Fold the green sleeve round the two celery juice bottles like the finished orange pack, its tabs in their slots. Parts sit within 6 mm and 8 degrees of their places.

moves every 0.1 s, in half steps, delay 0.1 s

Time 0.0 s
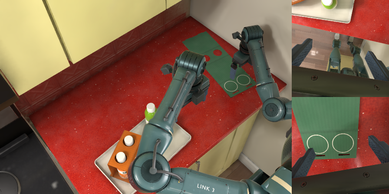C555 R584768462500600500578500562110e600741393 L519711377501600499578500562110e489667308

hold
B500501500
B501505501
B503510502
B504515503
B506520504
B507524505
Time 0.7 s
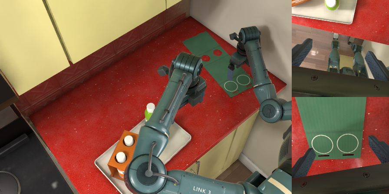C555 R580768460500600500578500563110e596741392 L515711375501600499578500562110e486667306

B508528506
B508531506
B509534507
B509536507
B510537508
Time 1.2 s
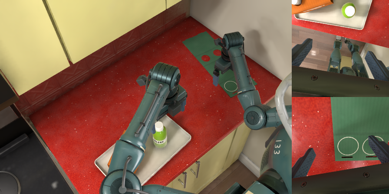C555 R562768453500600500576500564110e580741385 L500711366501600499577500564110e472667297

B510538508
B510538508
B510538507
B510536507
B509534507
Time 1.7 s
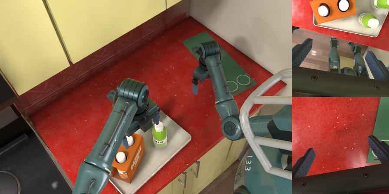C555 R540768443500600500575500567110e559741376 L479711354501600500575500566110e454667285

B508532507
B508529506
B507525505
B506520504
B504516503
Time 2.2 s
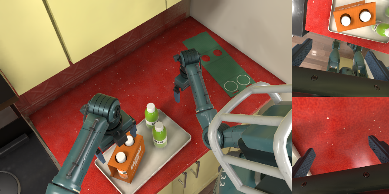C555 R521768434500600501573499568110e542741368 L463711344501600500573499568110e439667274

B503511502
B501506501
hold
hold
hold
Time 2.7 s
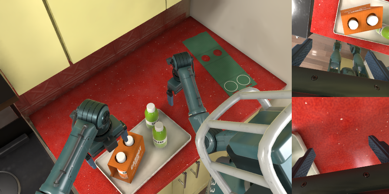C555 R516768431500600500573499569110e537741365 L458711341501600500573500568110e435667271

hold
hold
R499498501
R493494507501498501500
R483484519507496504500e504496514
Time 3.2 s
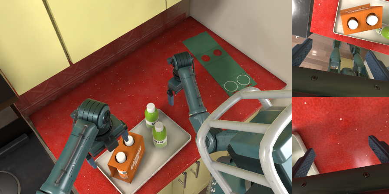C555 R516768432500600500573500569110e537741365 L458711341501600500573500568110e435667271

R469472532513492506500e509496526
R457460542516488509500e512492540
R446452551519484509500e513484552
R442446556520482510500e516478560
R441442557520482510500e522474565
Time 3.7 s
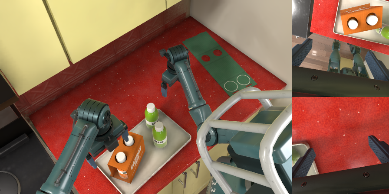C555 R507760440494599512566495575110e539739373 L458711341501600500573500568110e435667271

R445444556519482509500e528468573
R455452554516482506500e534464576
R469462553511486502500e541458577
R488474556507492501500e547452577
R509486559501498499500e552448573
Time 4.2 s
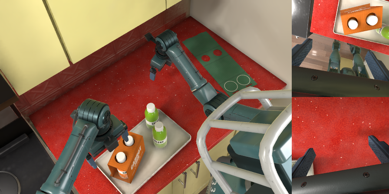C555 R494746456487596525554485583110e550727396 L458711341501600500573500568110e435667271

R535498563496506499500e556446569
R558504567491514498500e562444563
R576506571490522499500e567442557
R593508570489528501500e564448549
R604506566489532501500e563450540
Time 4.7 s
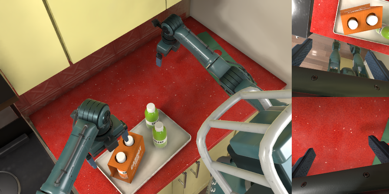C555 R505746472492597522561487578110e562715410 L458711341501600500573500568110e435667271

R607504560487534502500e561452530
R605500556490534505500e555460525
R598498547492532506500e551468518
R583498536493530505500e542474510
R567496527496524504500e532482509
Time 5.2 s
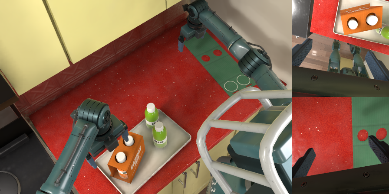C555 R533747487495599514582496557110e577704417 L458711341501600500573500568110e435667271

R545498519497516503500e522484506
R525498511499508501500e513490501
Re503496500
R500500500500500500500
hold
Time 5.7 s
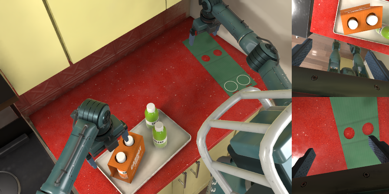C555 R544747492494599513589500546110e582700419 L458711341501600500573500568110e435667271

hold
R500502500 L500502500
R500510500e500512500 L500510500e500512500
R500526500e500528500 L500526500e500526500
R500542500e500542500 L500542500e500540500
R500552500e500548500 L500552500e499548499
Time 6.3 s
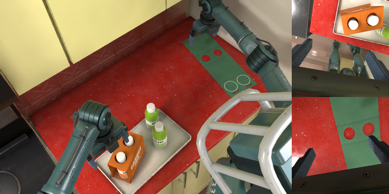C555 R544750491494599513589500546110e582703419 L458714341501600500573500568110e435670271

R500554500e500550500 L500554500e499550499
R500548500e500548500 L500548500e500546500
R500548500e500546500 L500546500e500546500
R500544500e500544500 L500544500e500544500
R500544500e500544500 L500544500e500544500
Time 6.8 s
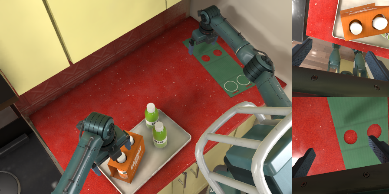C555 R544763491494599513589500546110e582716418 L458727341501600500573500569110e434682271

R500540500e500542500 L500542500e500544500
R500532500e500538500 L500532500e501538501
R500516500e500524500 L500516500e501524501
hold
L500500500
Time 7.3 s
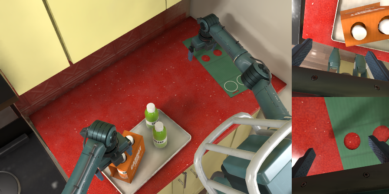C555 R544772491494599513589500546110e582726419 L458736341501600500573500568110e435692271

hold
hold
R500504500500500500497
R501506499
R500506497500500500497
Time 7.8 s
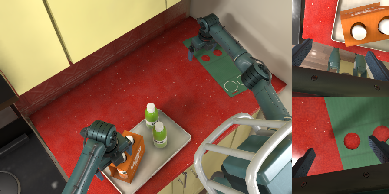C555 R544772491494599513589500546109e582726418 L458736341501600500573500568110e435692271

R500508497499500501497
R500508497
R500510497500500500497
R500510497
R500510497500500500497
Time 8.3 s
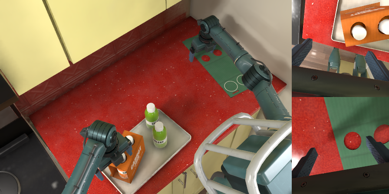C555 R544774491493599512589500546101e583727418 L458736341501600500573500568110e435692271

R500508497
R500510497500500500497
R501514499
R501518499500500500497
R501522499
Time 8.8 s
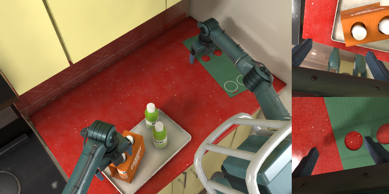C555 R544777490493599512589500546095e584729418 L458736341501600500573500568110e435692271

R500524500500500500497
R500518500
R500514500500498500497
R500516500
R497514500499500501497
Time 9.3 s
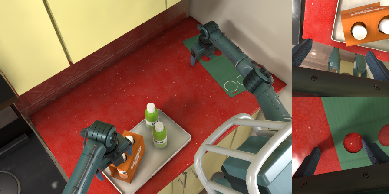C555 R544780490494599513589499546086e585731418 L458736341501600500573500568110e435692271

hold
R494514498497500503497
hold
R494514498496498504497
hold
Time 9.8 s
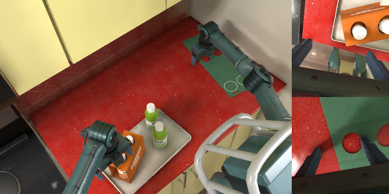C555 R545780490495599514589498546081e585731418 L458736341501600500573500568110e435692271

R493514496497500503497
R493514496497500503500
R493514496496500504497
hold
R493514496496498504497
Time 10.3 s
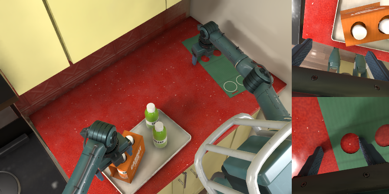C555 R545780490495599514589498546074e585731418 L458736341501600500573500568110e435692271

hold
R491514498497500503497
hold
R491514498496500504497
hold
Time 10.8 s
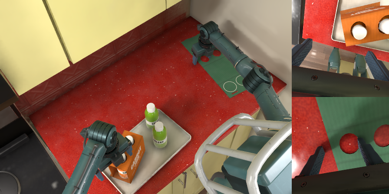C555 R545780490496599514589498546069e584731418 L458736341501600500573500568110e435692271

R493514496496498504497
hold
R493514496498500506497
hold
R493514496497500503497
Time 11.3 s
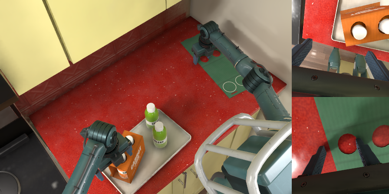C555 R545780490495599513589498546062e584731418 L458736341501600500573500568110e435692271

hold
R491514498497500503497
hold
R493514496496498504497
hold
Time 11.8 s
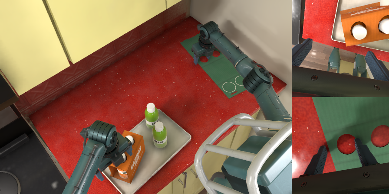C555 R545780490495599514589498546058e584731418 L458736341501600500573500568110e435692271

R493514496496500504497
hold
R491514498497500503497
hold
R494514498497500503497
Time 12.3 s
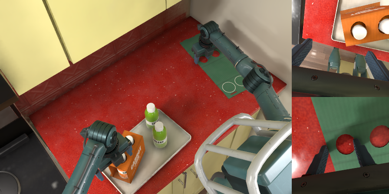C555 R544780490495599513589498546051e584731418 L458736341501600500573500568110e435692271

hold
hold
R494512498497500503497
hold
R496514499497498503497
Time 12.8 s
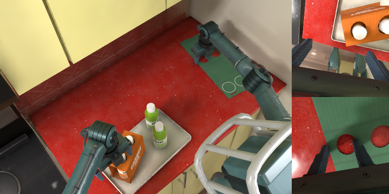C555 R544780490495599513589499546048e584731418 L458736341501600500573500568110e435692271

hold
R496514499497500503497
hold
R496514499497500503497
R497510500499500501497
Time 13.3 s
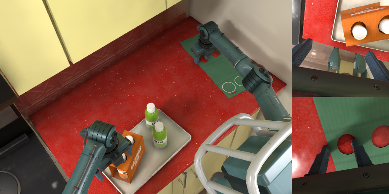C555 R544781490494599513589499546044e584731418 L458736341501600500573500568110e435692271

hold
R496508499499500501497
hold
R496508499499500501497
hold
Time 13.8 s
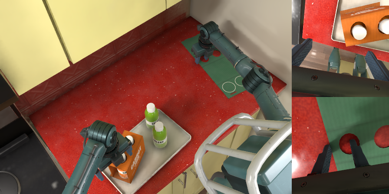C555 R544781490494599512589499546039e584731418 L458736341501600500573500568110e435692271

R494508498499498501497
hold
R494508498500500503497
hold
R496510499499500501497
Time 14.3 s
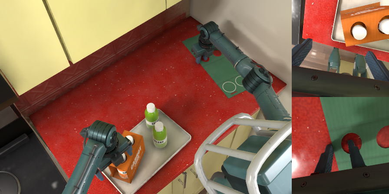C555 R544781490494599513589499546031e585731418 L458736341501600500573500568110e435692271

hold
R494510498497500503497
hold
R494510498499500501497
hold
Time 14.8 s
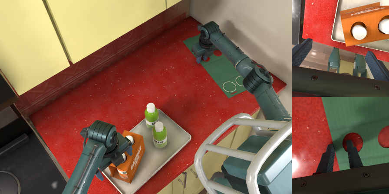C555 R544781490494599513589500546026e585731418 L458736341501600500573500568110e435692271

R494510498499498501497
hold
R494510498497500503497
hold
R494510498499500501497
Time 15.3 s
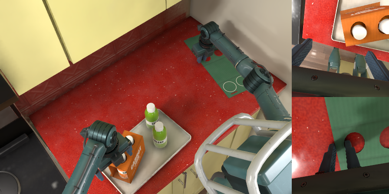C555 R545781490494599513589499546020e585731418 L458736341501600500573500568110e435692271

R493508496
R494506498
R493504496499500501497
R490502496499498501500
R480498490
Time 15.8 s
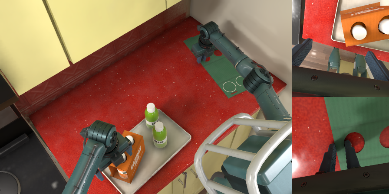C555 R544781490494599513589500546019e585731418 L458736341501600500573500568110e435692271

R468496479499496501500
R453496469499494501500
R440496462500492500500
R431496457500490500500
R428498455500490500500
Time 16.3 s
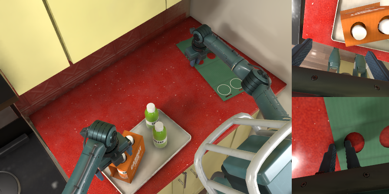C555 R534780484493599512587500550020e583733417 L458736341501600500573500568110e435692271

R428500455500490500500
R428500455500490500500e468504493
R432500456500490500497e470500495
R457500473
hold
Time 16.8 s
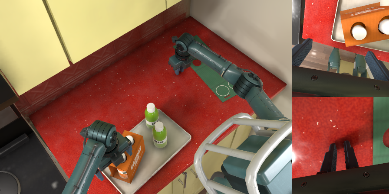C555 R515780472492599512582500558016e575735416 L458736341501600499573500568110e435692271

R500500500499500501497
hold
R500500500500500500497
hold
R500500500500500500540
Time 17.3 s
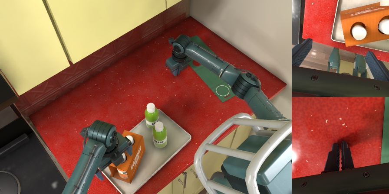C555 R514780471492599511581500558005e574735415 L458736341501600500573500568110e435692271

R503494503500500500540
R507488504500500500540
R519480512499502499532
R532476518
R547478528494506498500
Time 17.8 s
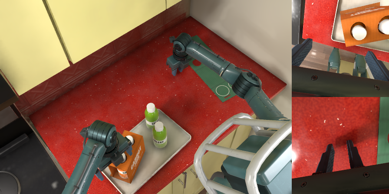C555 R515778472492599511581500558032e575734416 L458736341501600500573500568110e435692271

R557484535493510496500
R556488536493512493500
R554494535493512493500
R541496526494508495500
R529498518497506497500
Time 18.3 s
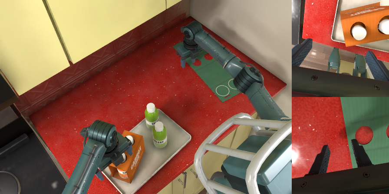C555 R529773480496600505586500551046e575728417 L458736341501600500573500568110e435692271

R516498509
hold
hold
hold
R499508501
R499516504
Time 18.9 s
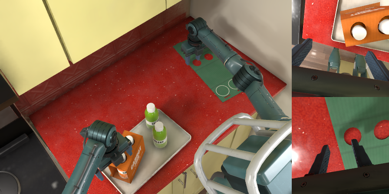C555 R533773483498600504587500549046e574726417 L458736341501600500573500568110e435692271

R497524503
R497530503
R499530501
R500524500
R500516500
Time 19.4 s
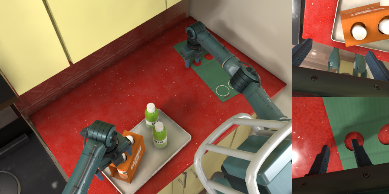C555 R533779483498600504587500549046e572727416 L458736341501600500573500568110e435692271

R501510501
hold
hold
R500504500500498500497
hold
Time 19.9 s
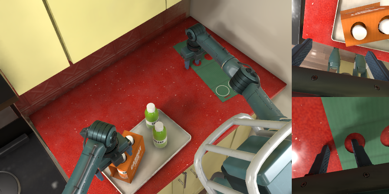C555 R533781483498600504587500549045e572728416 L458736341501600500573500568110e435692271

R497504500499500501497
hold
R497504500500500500497
hold
R497504500499500501497
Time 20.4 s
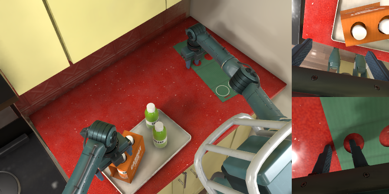C555 R533781484498600504587500549037e572728416 L458736341501600500573500568110e435692271

hold
R496504499499500501497
hold
R496504499500498500497
hold
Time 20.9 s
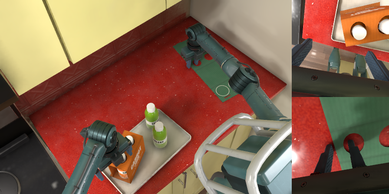C555 R533781484498600504587500549032e571727416 L458736341501600500573500568110e435692271

R496504499499500501497
hold
R496504499500500503497
hold
R499504499499500501497
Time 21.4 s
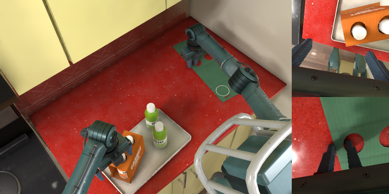C555 R533781484498600504587500549023e571727416 L458736341501600500573500568110e435692271

hold
R496504499500500500497
hold
R497504497499500501497
R499504499499500501500
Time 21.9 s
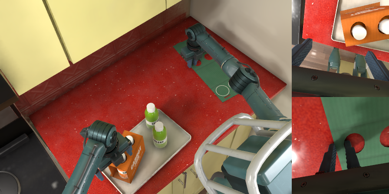C555 R533781484498600504587499549019e571728416 L458736341501600500573500568110e435692271

hold
hold
R496504496
R488504492500498500500
R479504484500496500500
R470504479499494501500
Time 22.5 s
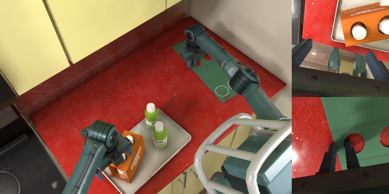C555 R532781483498600504587499550019e572728416 L458736341501600500573500568110e435692271

R463504472499494501500
R454502467499492501500
R450502466499492501500
R448502465499492501500
R450502463500492500500
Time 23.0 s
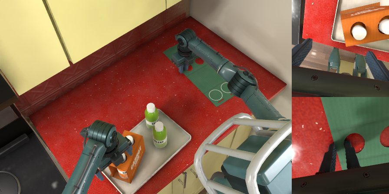C555 R520781474498600504583500556019e569732415 L458736341501600500573500568110e435692271

R450502463500490500500
R451502465499490501500e485502492
R451502465499492501500e483500493
R451502465499492501500
R451502465499492501500
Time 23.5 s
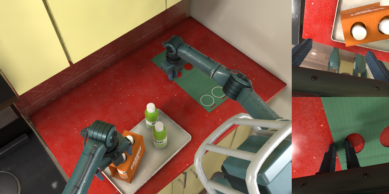C555 R508781466498600504579499562019e566732413 L458736341501600500573500568110e435692271

R450502463499492501500
R450502463500490500500
R450502463500490500500
R453502466499492501500
R460502473499494501500
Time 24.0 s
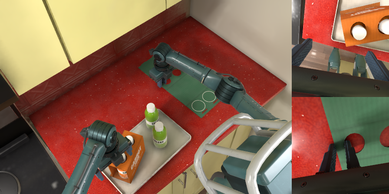C555 R496781456498600503573499568019e558733410 L458736341501600500573500568110e435692271

R466502478500494503500
R475502483
R484502488500498500500
hold
R496502499499500501527
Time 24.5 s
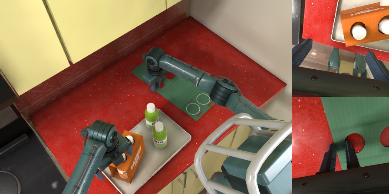C555 R489781451497600503571499571019e553732407 L458736341501600500573500568110e435692271

hold
R503500503500500500500
hold
hold
hold
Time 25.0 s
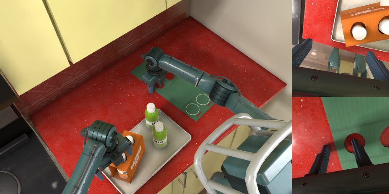C555 R489781451497600503571500571046e552732407 L458736341501600500573500568110e435692271

hold
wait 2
R499492501
R500480500500500500510
R498458496
R501440493501500501500
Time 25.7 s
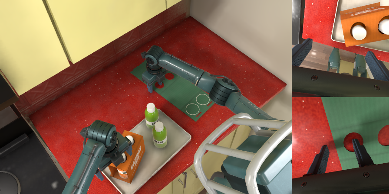C555 R489778451497600503571500571054e552731407 L458736341501600500573500568110e435692271

R501418487503500503500
R502404480503500503500
R500396473503500503500e511460512
R500392470503498503500
R502398464502498504500
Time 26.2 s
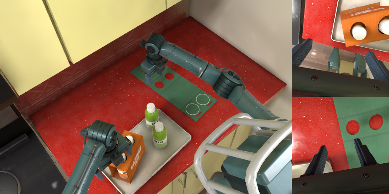C555 R489752446494600506570500571056e556722411 L458736341501600500573500568110e435692271

R503406457503500505500e510464509
R502424443504500504500e523464513
R503444425506500505500e532466515 Le500500500
R504466408505500507500e536474516
R505482395505498507500e541472515
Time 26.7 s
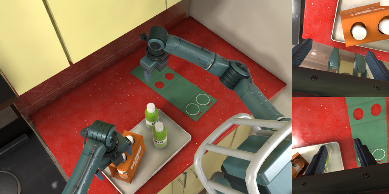C555 R490734431490599511570499571056e560715413 L458736341501600500573500568110e435692271

R505494389505498507500e529466510
R505502386503500505500e527460505
R505508386503500505500e513464501
R505512389503498505500e501464496
R504514399503498505500e493474493
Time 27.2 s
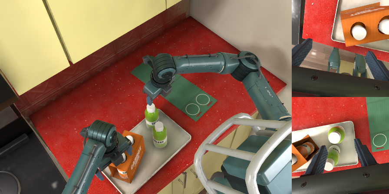C555 R492734403484597516570499572056e568706415 L458736341501600500573500568110e435692271

R505514413
R502512438500500503500
R501508460
R500504482
hold
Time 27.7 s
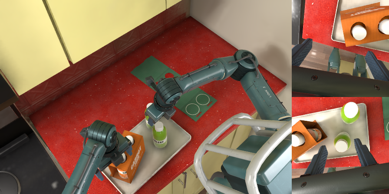C555 R492737385481597518570500572056e565703414 L458736341501600499573500568110e435692271

R500500500500500500500
hold
R500500500500500500494
R503508497
R507518495
R508534494
R507544495
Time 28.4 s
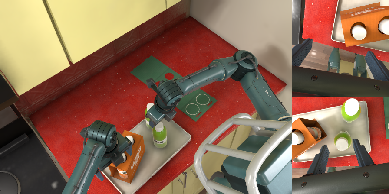C555 R493739385481597518570500572050e565704414 L458736341501600500573500568110e435692271

R501548499
R497546503
R496534504
R497520503
R499508501
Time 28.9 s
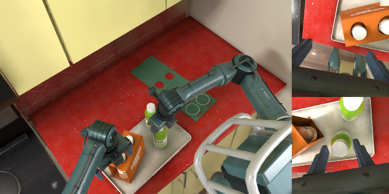C555 R493750385481597518570500572050e566710415 L458736341501600500573500568110e435692271

hold
hold
R500500500500500500460
R500500500500500500460
R500500500500500500460
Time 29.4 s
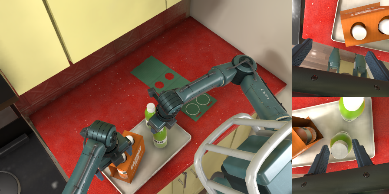C555 R493751385481597518570500572043e566710415 L458736341501600500573500568110e435692271

R500500500500500500461
hold
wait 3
R500494500
R501484501
R509468508
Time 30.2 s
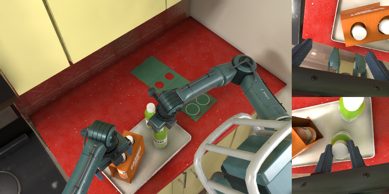C555 R493750385482597518570500572031e566710415 L458736341501600499573500568110e435692271

R521458516
R537452530
R552456544e560480513
R567470557e582490516
R576484565e594502514
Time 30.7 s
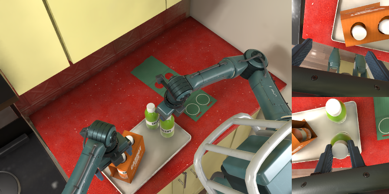C555 R502740392481597518570500572031e574706417 L458736341501600500573500568110e435692271

R581498569e601512510
R582504570503502500500e606516504
R584506572e603516495
R584508572e604516488
R584508572
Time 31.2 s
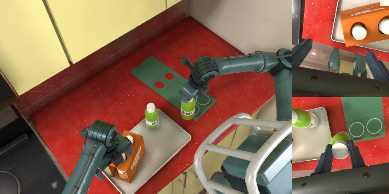C555 R524740411481596518570500571031e601709419 L458736341501600500573500568110e435693271

R582508570
R573506562
R561504552
R545502537501502499500
R528500522
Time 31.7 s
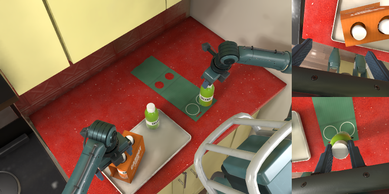C555 R543742427481597518570500571031e623713413 L458736341501600500573500568110e435692271

R512500511
hold
hold
hold
R497502503
R493508507
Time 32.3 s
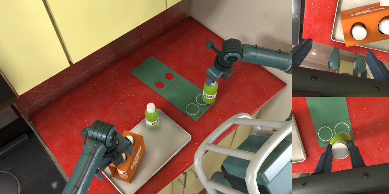C555 R545743429482597518570500571031e626713412 L458736341501600499573500568110e435692271

R488520513
R484528518
R484530518
R485526516
R491520510
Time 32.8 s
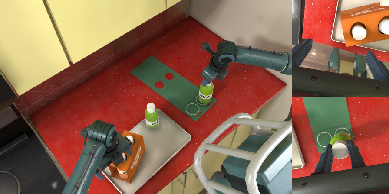C555 R542749433482597518570500571031e624715413 L458736341501600499573500568110e435692271

R496514504
R500510500
R500510500500500500519
hold
hold
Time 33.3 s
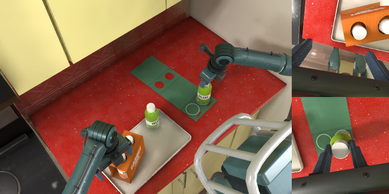C555 R541752434482597518570500571040e623715413 L458736341501600500573500568110e435692271

hold
hold
hold
R501490499
R503478497
R500458494
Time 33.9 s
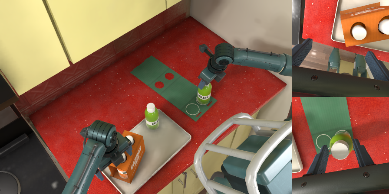C555 R541752434482597518570500571050e623716413 L458736341501600499573500568110e435692271

R494444489500500500506e488482505
R478438480e468476512
R460442473500498500500e453478517
R438456464e433480521
R421472456500496500500e420480520
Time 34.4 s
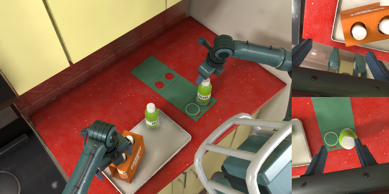C555 R537738430482597518570500571056e617711415 L458736341501600500573500568110e435692271

R412488451e415486518
R409496449499496501500e414486512
R409500449499496501500
R408500450
R408502450500496500500
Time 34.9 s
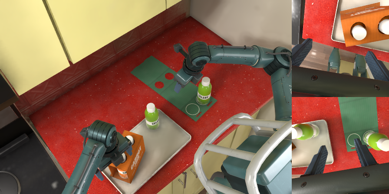C555 R514734417481597518568500573056e595707419 L458736341501600499573500568110e435692271

R411502450
R421508454499496501500
R431514460
R452516473500498500500
R471514485
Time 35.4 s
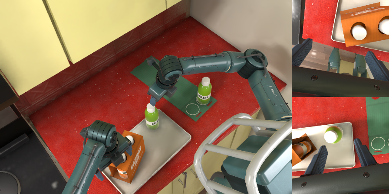C555 R492736405480597517566500575056e572705416 L458736341501600500573500568110e435692271

R488510495
hold
R500500500
hold
R500500500500500500494
R499506501
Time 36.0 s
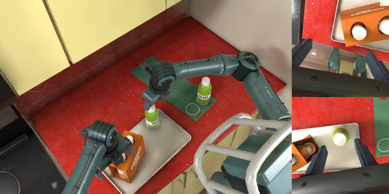C555 R488738403481597517566500575056e568706415 L458736341501600500573500568110e435692271

R497514503
R495528503
R492538506e503514503
R492544506e503516503
R492542506e501514501
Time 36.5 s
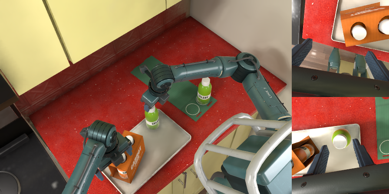C555 R487743404481597517566500575050e568708416 L458736341501600500573500568110e435692271

R493532505e501516501
R496520504e501512501
hold
R500502500
hold
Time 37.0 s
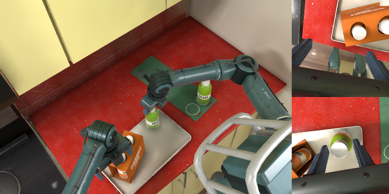C555 R486751405481597517566500575050e568711416 L458736341501600500573500568110e435692271

R499500501500500500460
R500500500500500500460
R500500500500500500460
R500500500500500500463
hold
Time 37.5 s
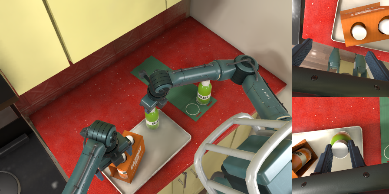C555 R486751405481597517566500575032e568711416 L458736341501600500573500568110e435692271

hold
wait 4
R500492500
R503482500
R514468502
R532460507
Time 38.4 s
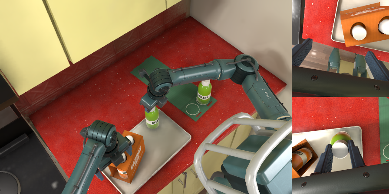C555 R486748405481597517566500575031e568711416 L458736341501600499573500568110e435692271

R556460515499502501500
R578468521500504500500
R596482524500506500500
R605496526500506500500e605504511
R609508528500506500500e615504503
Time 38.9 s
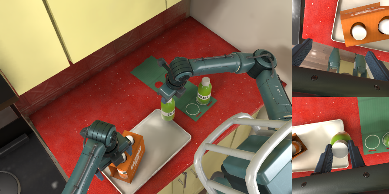C555 R505741410481597517568500573031e582709419 L458736341501600500573500568110e435692271

R609510528501506499500e609510495
R601512525501504499500e601516488
R585510522500504500500e590510483
R560506516
R537504509
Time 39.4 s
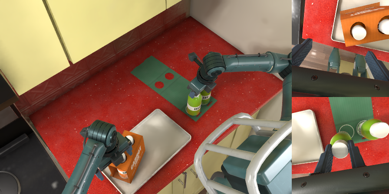C555 R531744417481596518571501570031e611712417 L458736342501600500573500568110e435692271

R516502503
R504500501501502499500
hold
R500498500500500500500
hold
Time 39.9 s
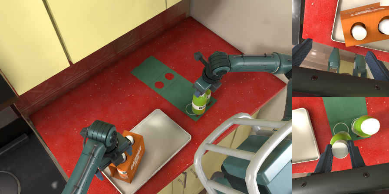C555 R534745417482597519572500570031e616712416 L458736341501600499573500568110e435692271

hold
R496504504
R492510509
R487518512
R484522515
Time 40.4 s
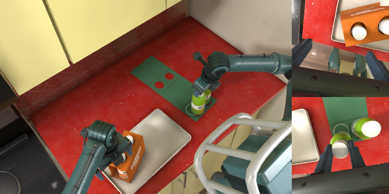C555 R533746419482597518571500570031e615712416 L458736341501600500573500568110e435692271

R488524513
R493518507
R497510503
R500508500500500500519
hold
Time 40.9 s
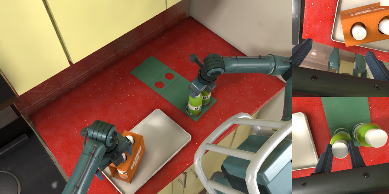C555 R531751421482597519571500570031e614714417 L458736341501600500573500568110e435692271

R500504500
hold
hold
hold
R500490500 L506500508503504500472
R501480499 L515500519507510501500
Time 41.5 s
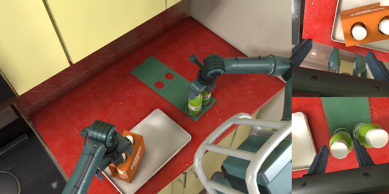C555 R531752421482597518571500570050e614715417 L458736342501600500573500568109e435692271

R497468500 L529502537513518503500
R493462505499500499496 L543504551520526504500
R477460514496500496500 L553504566524534506500
R460468524493500493500 L560504574527538505500
R440484538492500491500 L564504578530540505500e511502548
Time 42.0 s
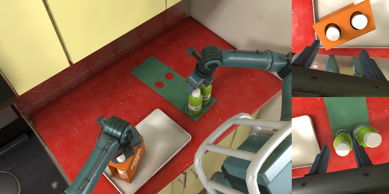C555 R527743423484597516572500570046e610712418 L469737354499599516586493550082e435693277

R425500548491500489500 L566504580530542505500e511504545
R415510553488498489500 L566502580530542505500e513508549
R414514555488498489500 L566502580530542505500e513512549
R421524553491500489500 L567502578530540505500
R429536549492500491500 L568502577530540505500
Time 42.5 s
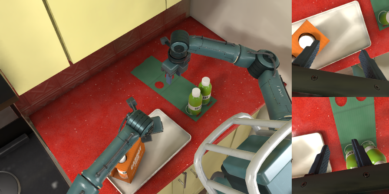C555 R507743436493600506571500570046e585710419 L486738375506591541599489511082e439695290

R442554545494500495500 L568502577530540505500
R450570541 L567502578532542507500
R461582538501500499500 L568502577530542505500e521522546
R467586535 L567506573530540505500
R473580530 L559516566526534504500
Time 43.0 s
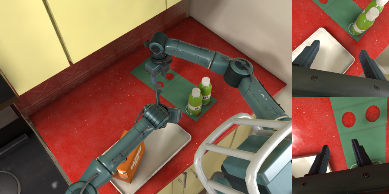C555 R494759446498600502571500571046e564714415 L505738395521578559596496472082e444700304

R477568525 L549532557520528504500
R483548519 L535554545514518502500
R488530511 L523574534510510501500
R496514504 L513588525504504501500e512546519
R499504501e500496500 L510594519501502501500
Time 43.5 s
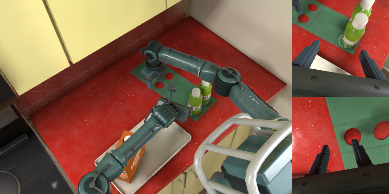C555 R489773451498600503571500571046e554720410 L515751407531569565589503454082e449711314

Re499492501 L507586517
L505574512
L502554510
L502534504
L500514503
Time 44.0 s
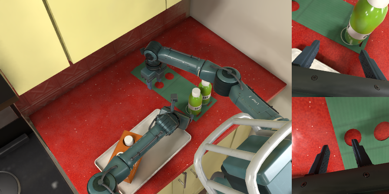C555 R489773451498600503571500571046e554719410 L517770411531569565589504454082e452722317

R500500500
L500500500
hold
L500500500
L504504504500504500500
L510506509499508499500
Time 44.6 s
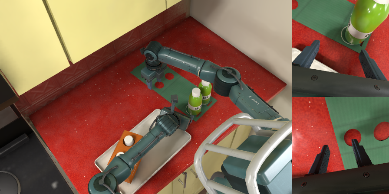C555 R489773451498600503571500571046e554719410 L517771411531569565589504454082e453723317

L518512516499512499500
R500502500 L525514520500514497500
R500508500 L528516520498516496500
R500514500 L527514521498516496500
R500524500 L524516521499516499500
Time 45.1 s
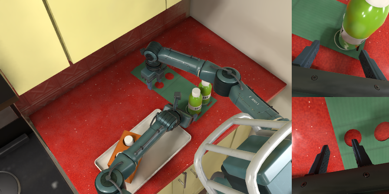C555 R489774451498600503571500571046e554720410 L523775415540569560583501444082e457726321

R500532500 L522514520499516499500
R500530500 L521512519499516499500
R500524500 L518510519500516500500
R500516500 L514508515500512500500
R501510501 L510506509500508500500
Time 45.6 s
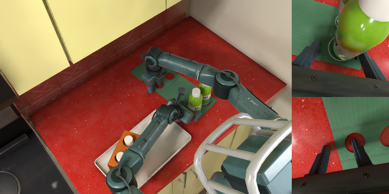C555 R489781451498600503571500571046e554723409 L528778421549569553574500432082e464731326

hold
L501502501500502500500
hold
R501504501500500500497
hold
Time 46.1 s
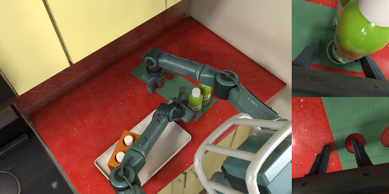C555 R489781451498600503571499571046e553723409 L529779421550569552572500430082e467732327

R500504500499500501497
hold
R499504499499500501497
hold
R497504497497500500497
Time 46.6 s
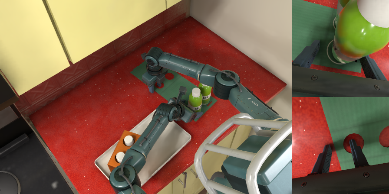C555 R489781452497600503571500571038e554723410 L529779421550569552572500430082e467732327

hold
R496504496500500500497
hold
R497504497499500501497
hold
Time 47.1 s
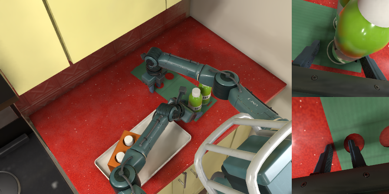C555 R489781452498600503571499570030e553723409 L529779421550569552572500430082e466732327

R499504499499500501497
hold
R497504497499500501497
hold
R497504497499500501497
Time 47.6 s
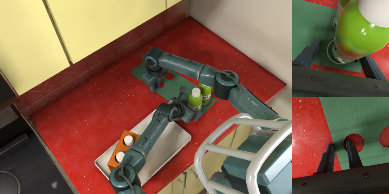C555 R489781452498600503571500570025e554723409 L529779422550569552572500430082e466732327

hold
R497504497499500501497
hold
R497504497500500500497
hold
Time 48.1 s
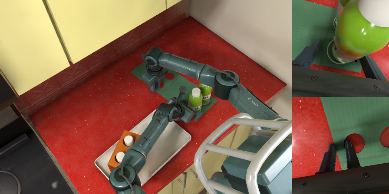C555 R489781452498600503571499570019e554723409 L529779421550569552572500430082e466732327

R497504497499500501497
hold
hold
hold
L497500503
L495502506
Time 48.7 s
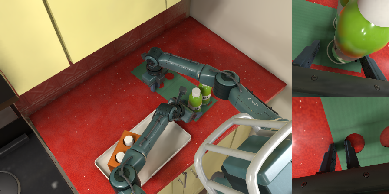C555 R489781452497600503571500570019e554724409 L529779422550569552572500430082e466732327

L495502506
L495500506
L495500506
L495500506
hold
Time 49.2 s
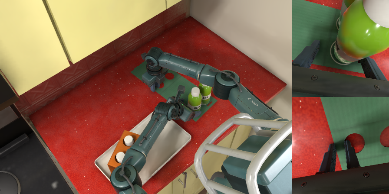C555 R489781452497600503571500570019e554723409 L528779423550569552572500430082e467733327

L497500503
hold
hold
L501500496500498500500
L498498490500492500500
L491496484501484501500e474470490
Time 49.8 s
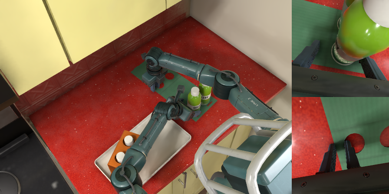C555 R489781452497600503571500570019e554723409 L528779423550569552572500431082e467733327

L480496480502476504500e468458488
L473496476502470504500
L470500476503468503500
L478508483503474503500
L488516489501480501500
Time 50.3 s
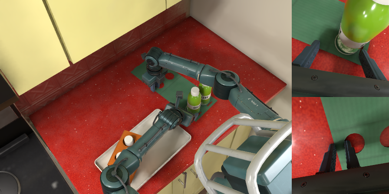C555 R489781452497600503571500570019e554724410 L522778418535570562585503448082e460725323

L494518495
L496520499
L497520500
hold
hold
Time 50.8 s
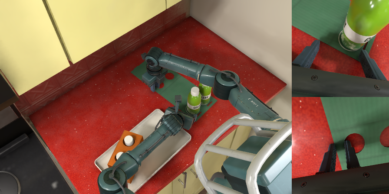C555 R489781452497600503571500570019e554724410 L521779416531568566589503455082e458726322

R497496497500500503500
R498486496503500505500
R501472499509500511500
R504460498515500516500
R507448495520500520500e580480531
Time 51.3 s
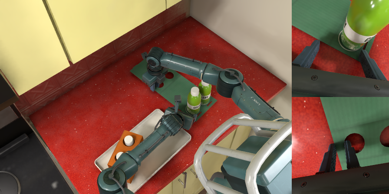C555 R489778451493600507571500570019e559723412 L521779416531568566589502455082e458726322

R509438492524500524500e584472529
R516430485527500527500e588478525
R523426480526500528500e592486517
R528428474526500528500e586482512
R531434468526500525500e583486506 Le506506505
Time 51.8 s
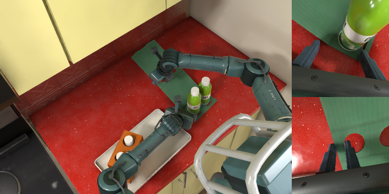C555 R492763448472591529571500570019e582719419 L521779416531568566589502455082e458726322

R536438462526500525500e579490501
R539444459526500525500
R541452456526500525500
R541460456523498523500
R540470458520498520500 L499516501501504511500
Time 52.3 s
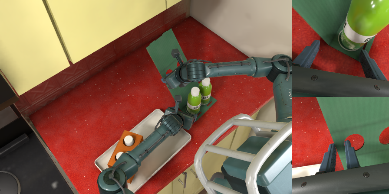C555 R502748438452572550572500570019e603717419 L521779416531568566589502455082e458726322

R536478462519500517497 L500514503502512518500e509488508
R532484467516500515500 L502512504503516521500e514478515
R528488471513498512500 L502510507504516522500
R521496479509498508500 L503512505504514520500
R515496486506500505500 L500512503504512517500
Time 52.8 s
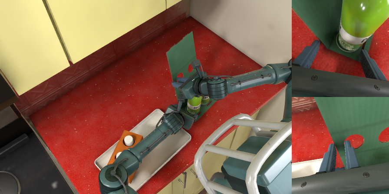C555 R512742428441554560571500570019e617718415 L523778417531568566583514446082e460722324

R507498493503500503500
hold
R500502500
hold
hold
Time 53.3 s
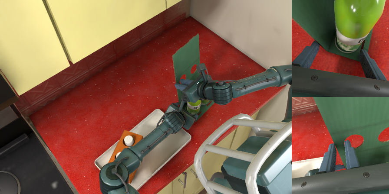C555 R514741426440551561571500570019e618719415 L523777417531568566580518443082e460721324

L497516503
R500500503
R500502503
hold
hold
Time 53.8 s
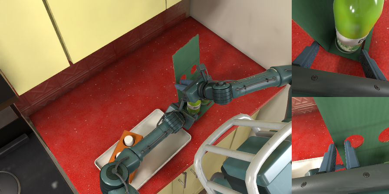C555 R514742426440552561571500570019e619719415 L523777417531568566580518443082e460721324

L497516500
hold
R500500503500500500513
L496516502
R504498498500500500514
R511494491501498499500 L497518500
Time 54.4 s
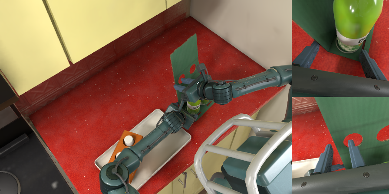C555 R514741426440551561571500570036e619719415 L523777418531568566581518443082e460721324

R520484486505494494507
R529470483509486487500 L499518499499498507500
R532456485517478478500 L500516500500502508500
R532450491524472470500 L501514501502506513500
R531450495528468466500 L504512504504512517500
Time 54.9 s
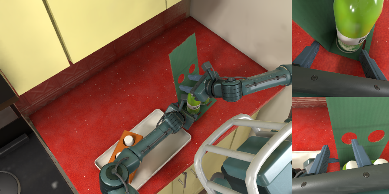C555 R520734423439553558561485578046e624716412 L522777417531568566580519443082e460721324

R531448498526466464500 L507512504504514520500
R528446501528466463500 L509510505505516521500
R527446503528466463500e514476491 L510510504505514518500
R522444506528466463500 L509512502504512514500
R516440512529466464500 L506514502
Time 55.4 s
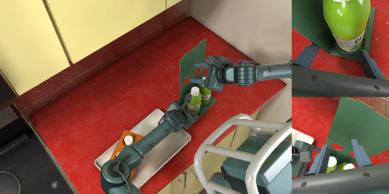C555 R528719422440560553525451583046e630710409 L523776418530569566571530437082e461718325

R511438518529466464500
R510436519529466464500
R508436521526466464500
R507436522526466464500
R494442534526470467500
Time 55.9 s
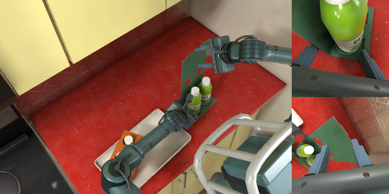C555 R531702426444566550480431569046e626704411 L524776418530569566570531436082e462718326

R475446550524474473500
R456460565517480478500
R445480574512484484500
R441512573509490490500e452490511
R443546567507496495500
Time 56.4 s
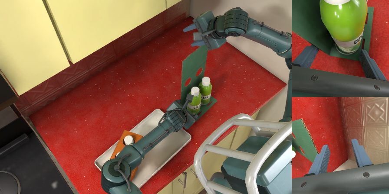C555 R521692441448570550452428551046e612698415 L524776418530569566570531436082e462718326

R452564554
R467568535
R493554507500500500500
R527532476
R551518454497500497500
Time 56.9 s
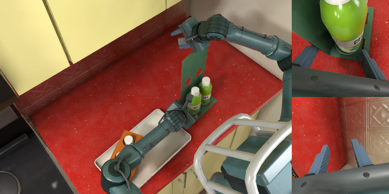C555 R514706449449570550450428549046e608701417 L524776418530568566570531436082e462718326

R559518446494500495500
R559524443493500493500
R558534444490500491500
R554542449489500488500e542504483
R548550452488500487500
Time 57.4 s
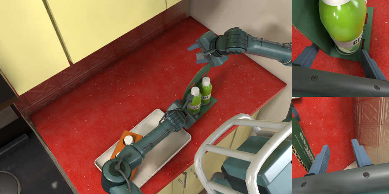C555 R529712434453575546447434553046e620705413 L524776418530568566570532436081e462718326

R540548461488500489500
R530540473491500492500
R527544476493500493486
R534562468491500492500
R539578462489500488471
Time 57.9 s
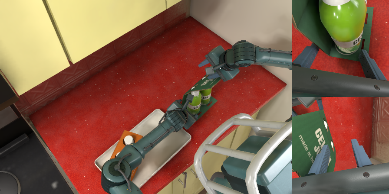C555 R538724424460582540442443558040e629707410 L524776418530568566570532435081e462718326

R539584462488500487500
R535588467486500485473
R531588471485500487500
R525584474484500485500
R518582473482500481500
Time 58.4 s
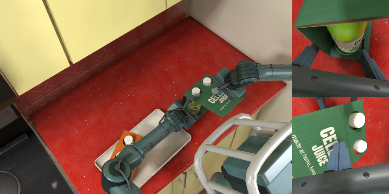C555 R548746415470591530436458564000e637712405 L524776418530568566570532435081e462718326

R511578472480498480500
R511572470482498481500
R506568476487500488500
R491566486496500496500
R479556505502500504500
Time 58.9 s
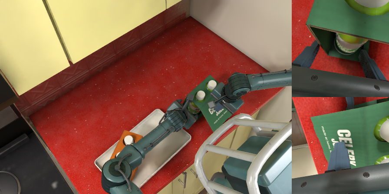C555 R551764408483597518431475568000e635715406 L524776418530568566570532436081e462717326

R473540519508500509500
R472522526509500511500
R473504527508500509500e491496508
R475486526
R475472526503500503500
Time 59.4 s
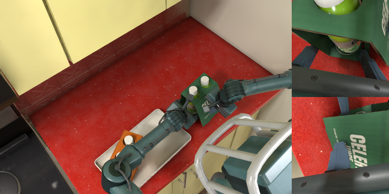C555 R545770412477594523433467567000e633717408 L524776418530569566570531436083e462718326

R484462515501498501514
R497452503499498499500
R501456499497500497500
R500474500
hold
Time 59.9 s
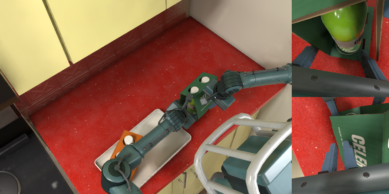C555 R543762414479595522432469567014e630715410 L524776418530569566570531436082e462717326

hold
R499498504
hold
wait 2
R521486489494500495514
R544472475490500491529
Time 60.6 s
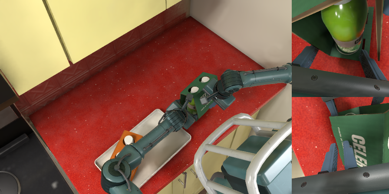C555 R543761414478595522432469567014e630714410 L524776418530569566570531436082e462717326

R549458472490500491500
R543448479493500493533
R525438496500500500500
R508436512509500508530
R481442531515500513500
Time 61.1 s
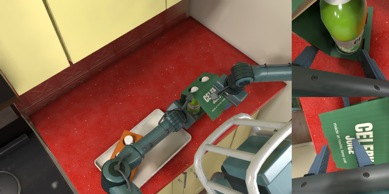C555 R553749409483597516431476568052e635712406 L524776418530569566570531436082e462718326

R459454546514500515525
R443476559509500511500
R441498560506500505521e456492525
R450514550500500500500e459492522
R465520536496500496512e466496518
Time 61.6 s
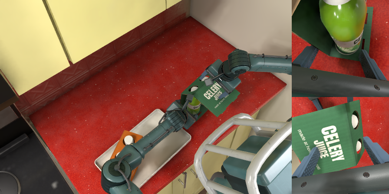C555 R542740420474593525434464566094e629710410 L524776418530568566570531436082e462718326

R479532521493500493500e472502513
R487544515492500491500
R491546510491500489500
R492542509488500487497
R492536509485500487500
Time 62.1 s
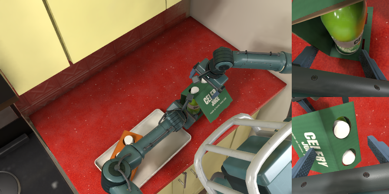C555 R537748426481596519432473568107e621711414 L524776418530569566570531436082e462718326

R492532509484500485490
R496524504487500488500
R499516501491500489491
R501508499494500492500
R501504499496500496500
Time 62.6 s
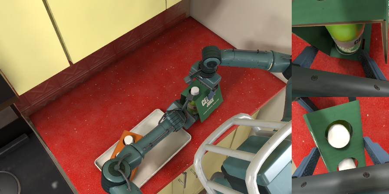C555 R536755427493599507429490570087e614712416 L524776418530569566570531436082e462718326

hold
hold
hold
L500506500
L499494499
L497478489
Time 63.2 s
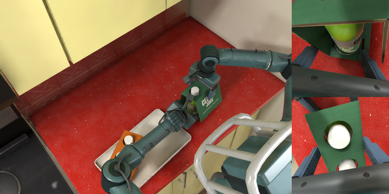C555 R536756427495600505429493570087e613712417 L524776418530569566570531435082e462717326

L492462476500500503528
R499500504499500499500 L490456467500498500500
R498500506499498499497 L491462462500494497500
R496500507500498497496 L492472466498492496500
R496500504500498497508 L497478473498494496500
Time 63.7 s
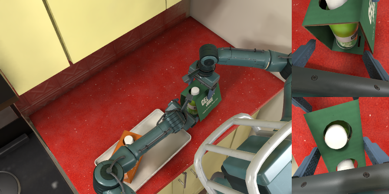C555 R535756427495600504428494570087e612712417 L522768412528569566571531437102e456712321

R497500503499500499497 L499488483
R499502501500500500500 L500498494499498499500
hold
R501502501500500500497
hold
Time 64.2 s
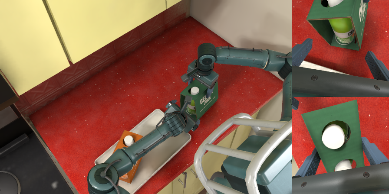C555 R535756428496600504428495569081e611712417 L521765408528570566573529439110e454711319

R500502500500500500497
hold
hold
R500506500 L500500500
hold
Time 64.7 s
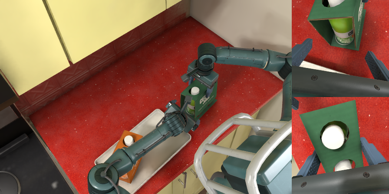C555 R535756428496600503428495569076e611712417 L521765408528570566573529439110e454711319

hold
hold
R500508500499500499500
R500518500497500497500
R499526501496500496500
R499528501496500496500
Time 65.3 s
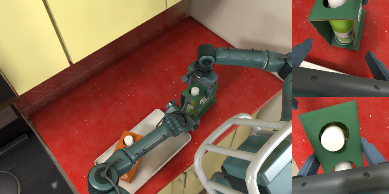C555 R535758428497600502428496569076e610712417 L521765408528570566573529439110e454711319

R499528501496500496500
R499526501497500497500
R500518500
R500508500
R499502501500500500500
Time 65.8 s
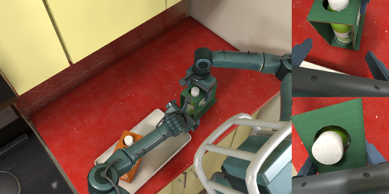C555 R535764428500600499428501569076e609715418 L521765408528570566573529439110e454711319

hold
hold
R499500501500500500500
R499500501499500499500
R499500501497500497500
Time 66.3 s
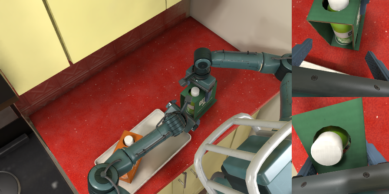C555 R535764428501600499428502569076e608715418 L521765408528570566573529439110e454711319

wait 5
R500500500
hold
hold
R501500499
hold
hold
R501500499
hold
hold
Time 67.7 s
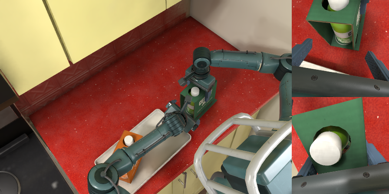C555 R535764428502600497428503569076e608715418 L521765408528570566573529439110e454711319

hold
R501500499499500499500
hold
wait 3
R500500500500500497500
hold
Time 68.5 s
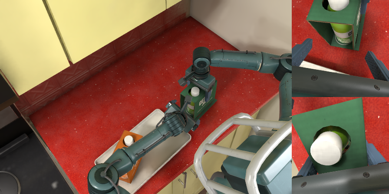C555 R535764428503600497428504569076e607715418 L521765408528570566573529439110e454711319

R501500499499500499500
hold
R501500499499500499500
hold
hold
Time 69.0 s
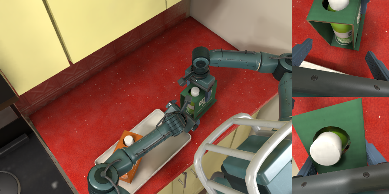C555 R535764428504600496428506569076e607715418 L521765408528570566573529439110e454711319

hold
hold
hold
R500500500
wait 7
L485460516501498487500
L468418533501498477500
L458398541501498472500
L467406540501498472500
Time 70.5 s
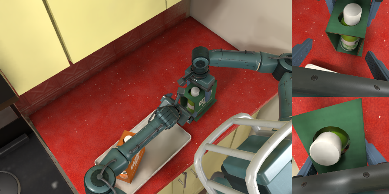C555 R535764428504600496428506569076e606714418 L517754412534566567577522440110e453709317

L492436539502498483500
L518472537
R500500500 L527498530
L518514519
L508522509
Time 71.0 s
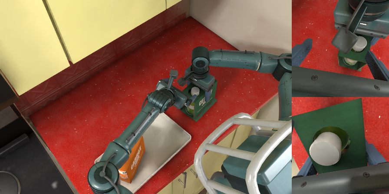C555 R535764428504600496428506569076e606714418 L518744422540562568579514441110e456709321

L502522504e501508501
L499520501e500504500
L496518502e500502500
L496518502e500504500
R499500501499500499510 L496514502
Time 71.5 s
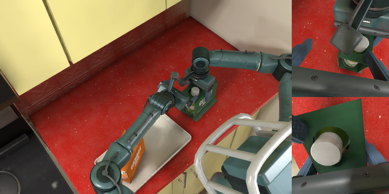C555 R535764428504600496428506569076e606715418 L518747423541561568580513441110e456710321

L499502499
L498486496
L494476489500500503500
L485476481
L471492469
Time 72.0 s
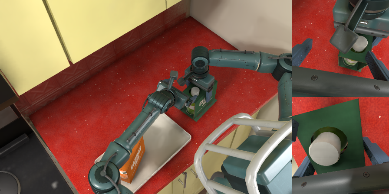C555 R535764428505600495428507569086e606715418 L517744421540561568579513441110e456708320

L468510461500500503500
L495546461499500513500
L528580463499502523500e504494504
L548596465497504527500
L545592468499504526500
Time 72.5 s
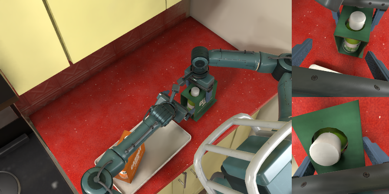C555 R535764428505600495428507569086e606715418 L517755411534566567577522440110e451708315

L529558480498502517500
L509522492499500507500
hold
hold
R500488500500500500524 L497496497
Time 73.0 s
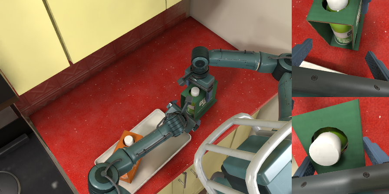C555 R535764428505600495428507569086e606715418 L522765408528569566574529439110e454710319

R499470501 L497492495
R497446503 L495486488
R497426503 L493482483
R503416497 L493480481
R508416491e500466497 L495482482
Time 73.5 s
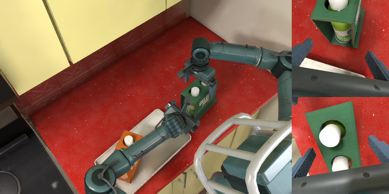C555 R534751428505600495428507569110e605711418 L520762405528570566574529439110e453708317

R519422482e507466495 L494486486500498500500
R527432476500500500500e518466492 L497492492
R526450477e521472492 L498496496
R519468482e517480493
R508484491
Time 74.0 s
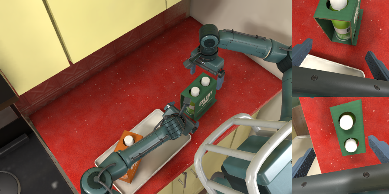C555 R540734424504600496428506569110e607703417 L519759402527569567574529440110e451707315

R503496497
hold
hold
hold
hold
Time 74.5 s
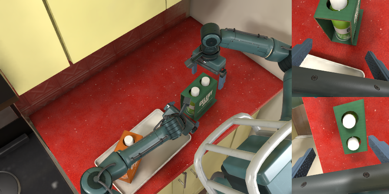C555 R540733423505600496428507569110e608702417 L519759402527569567574529440110e451706315

hold
hold
hold
hold
hold
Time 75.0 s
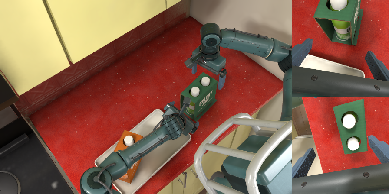C555 R540733423505600496428507569110e608702417 L519759402527570567574529440110e451706315

done
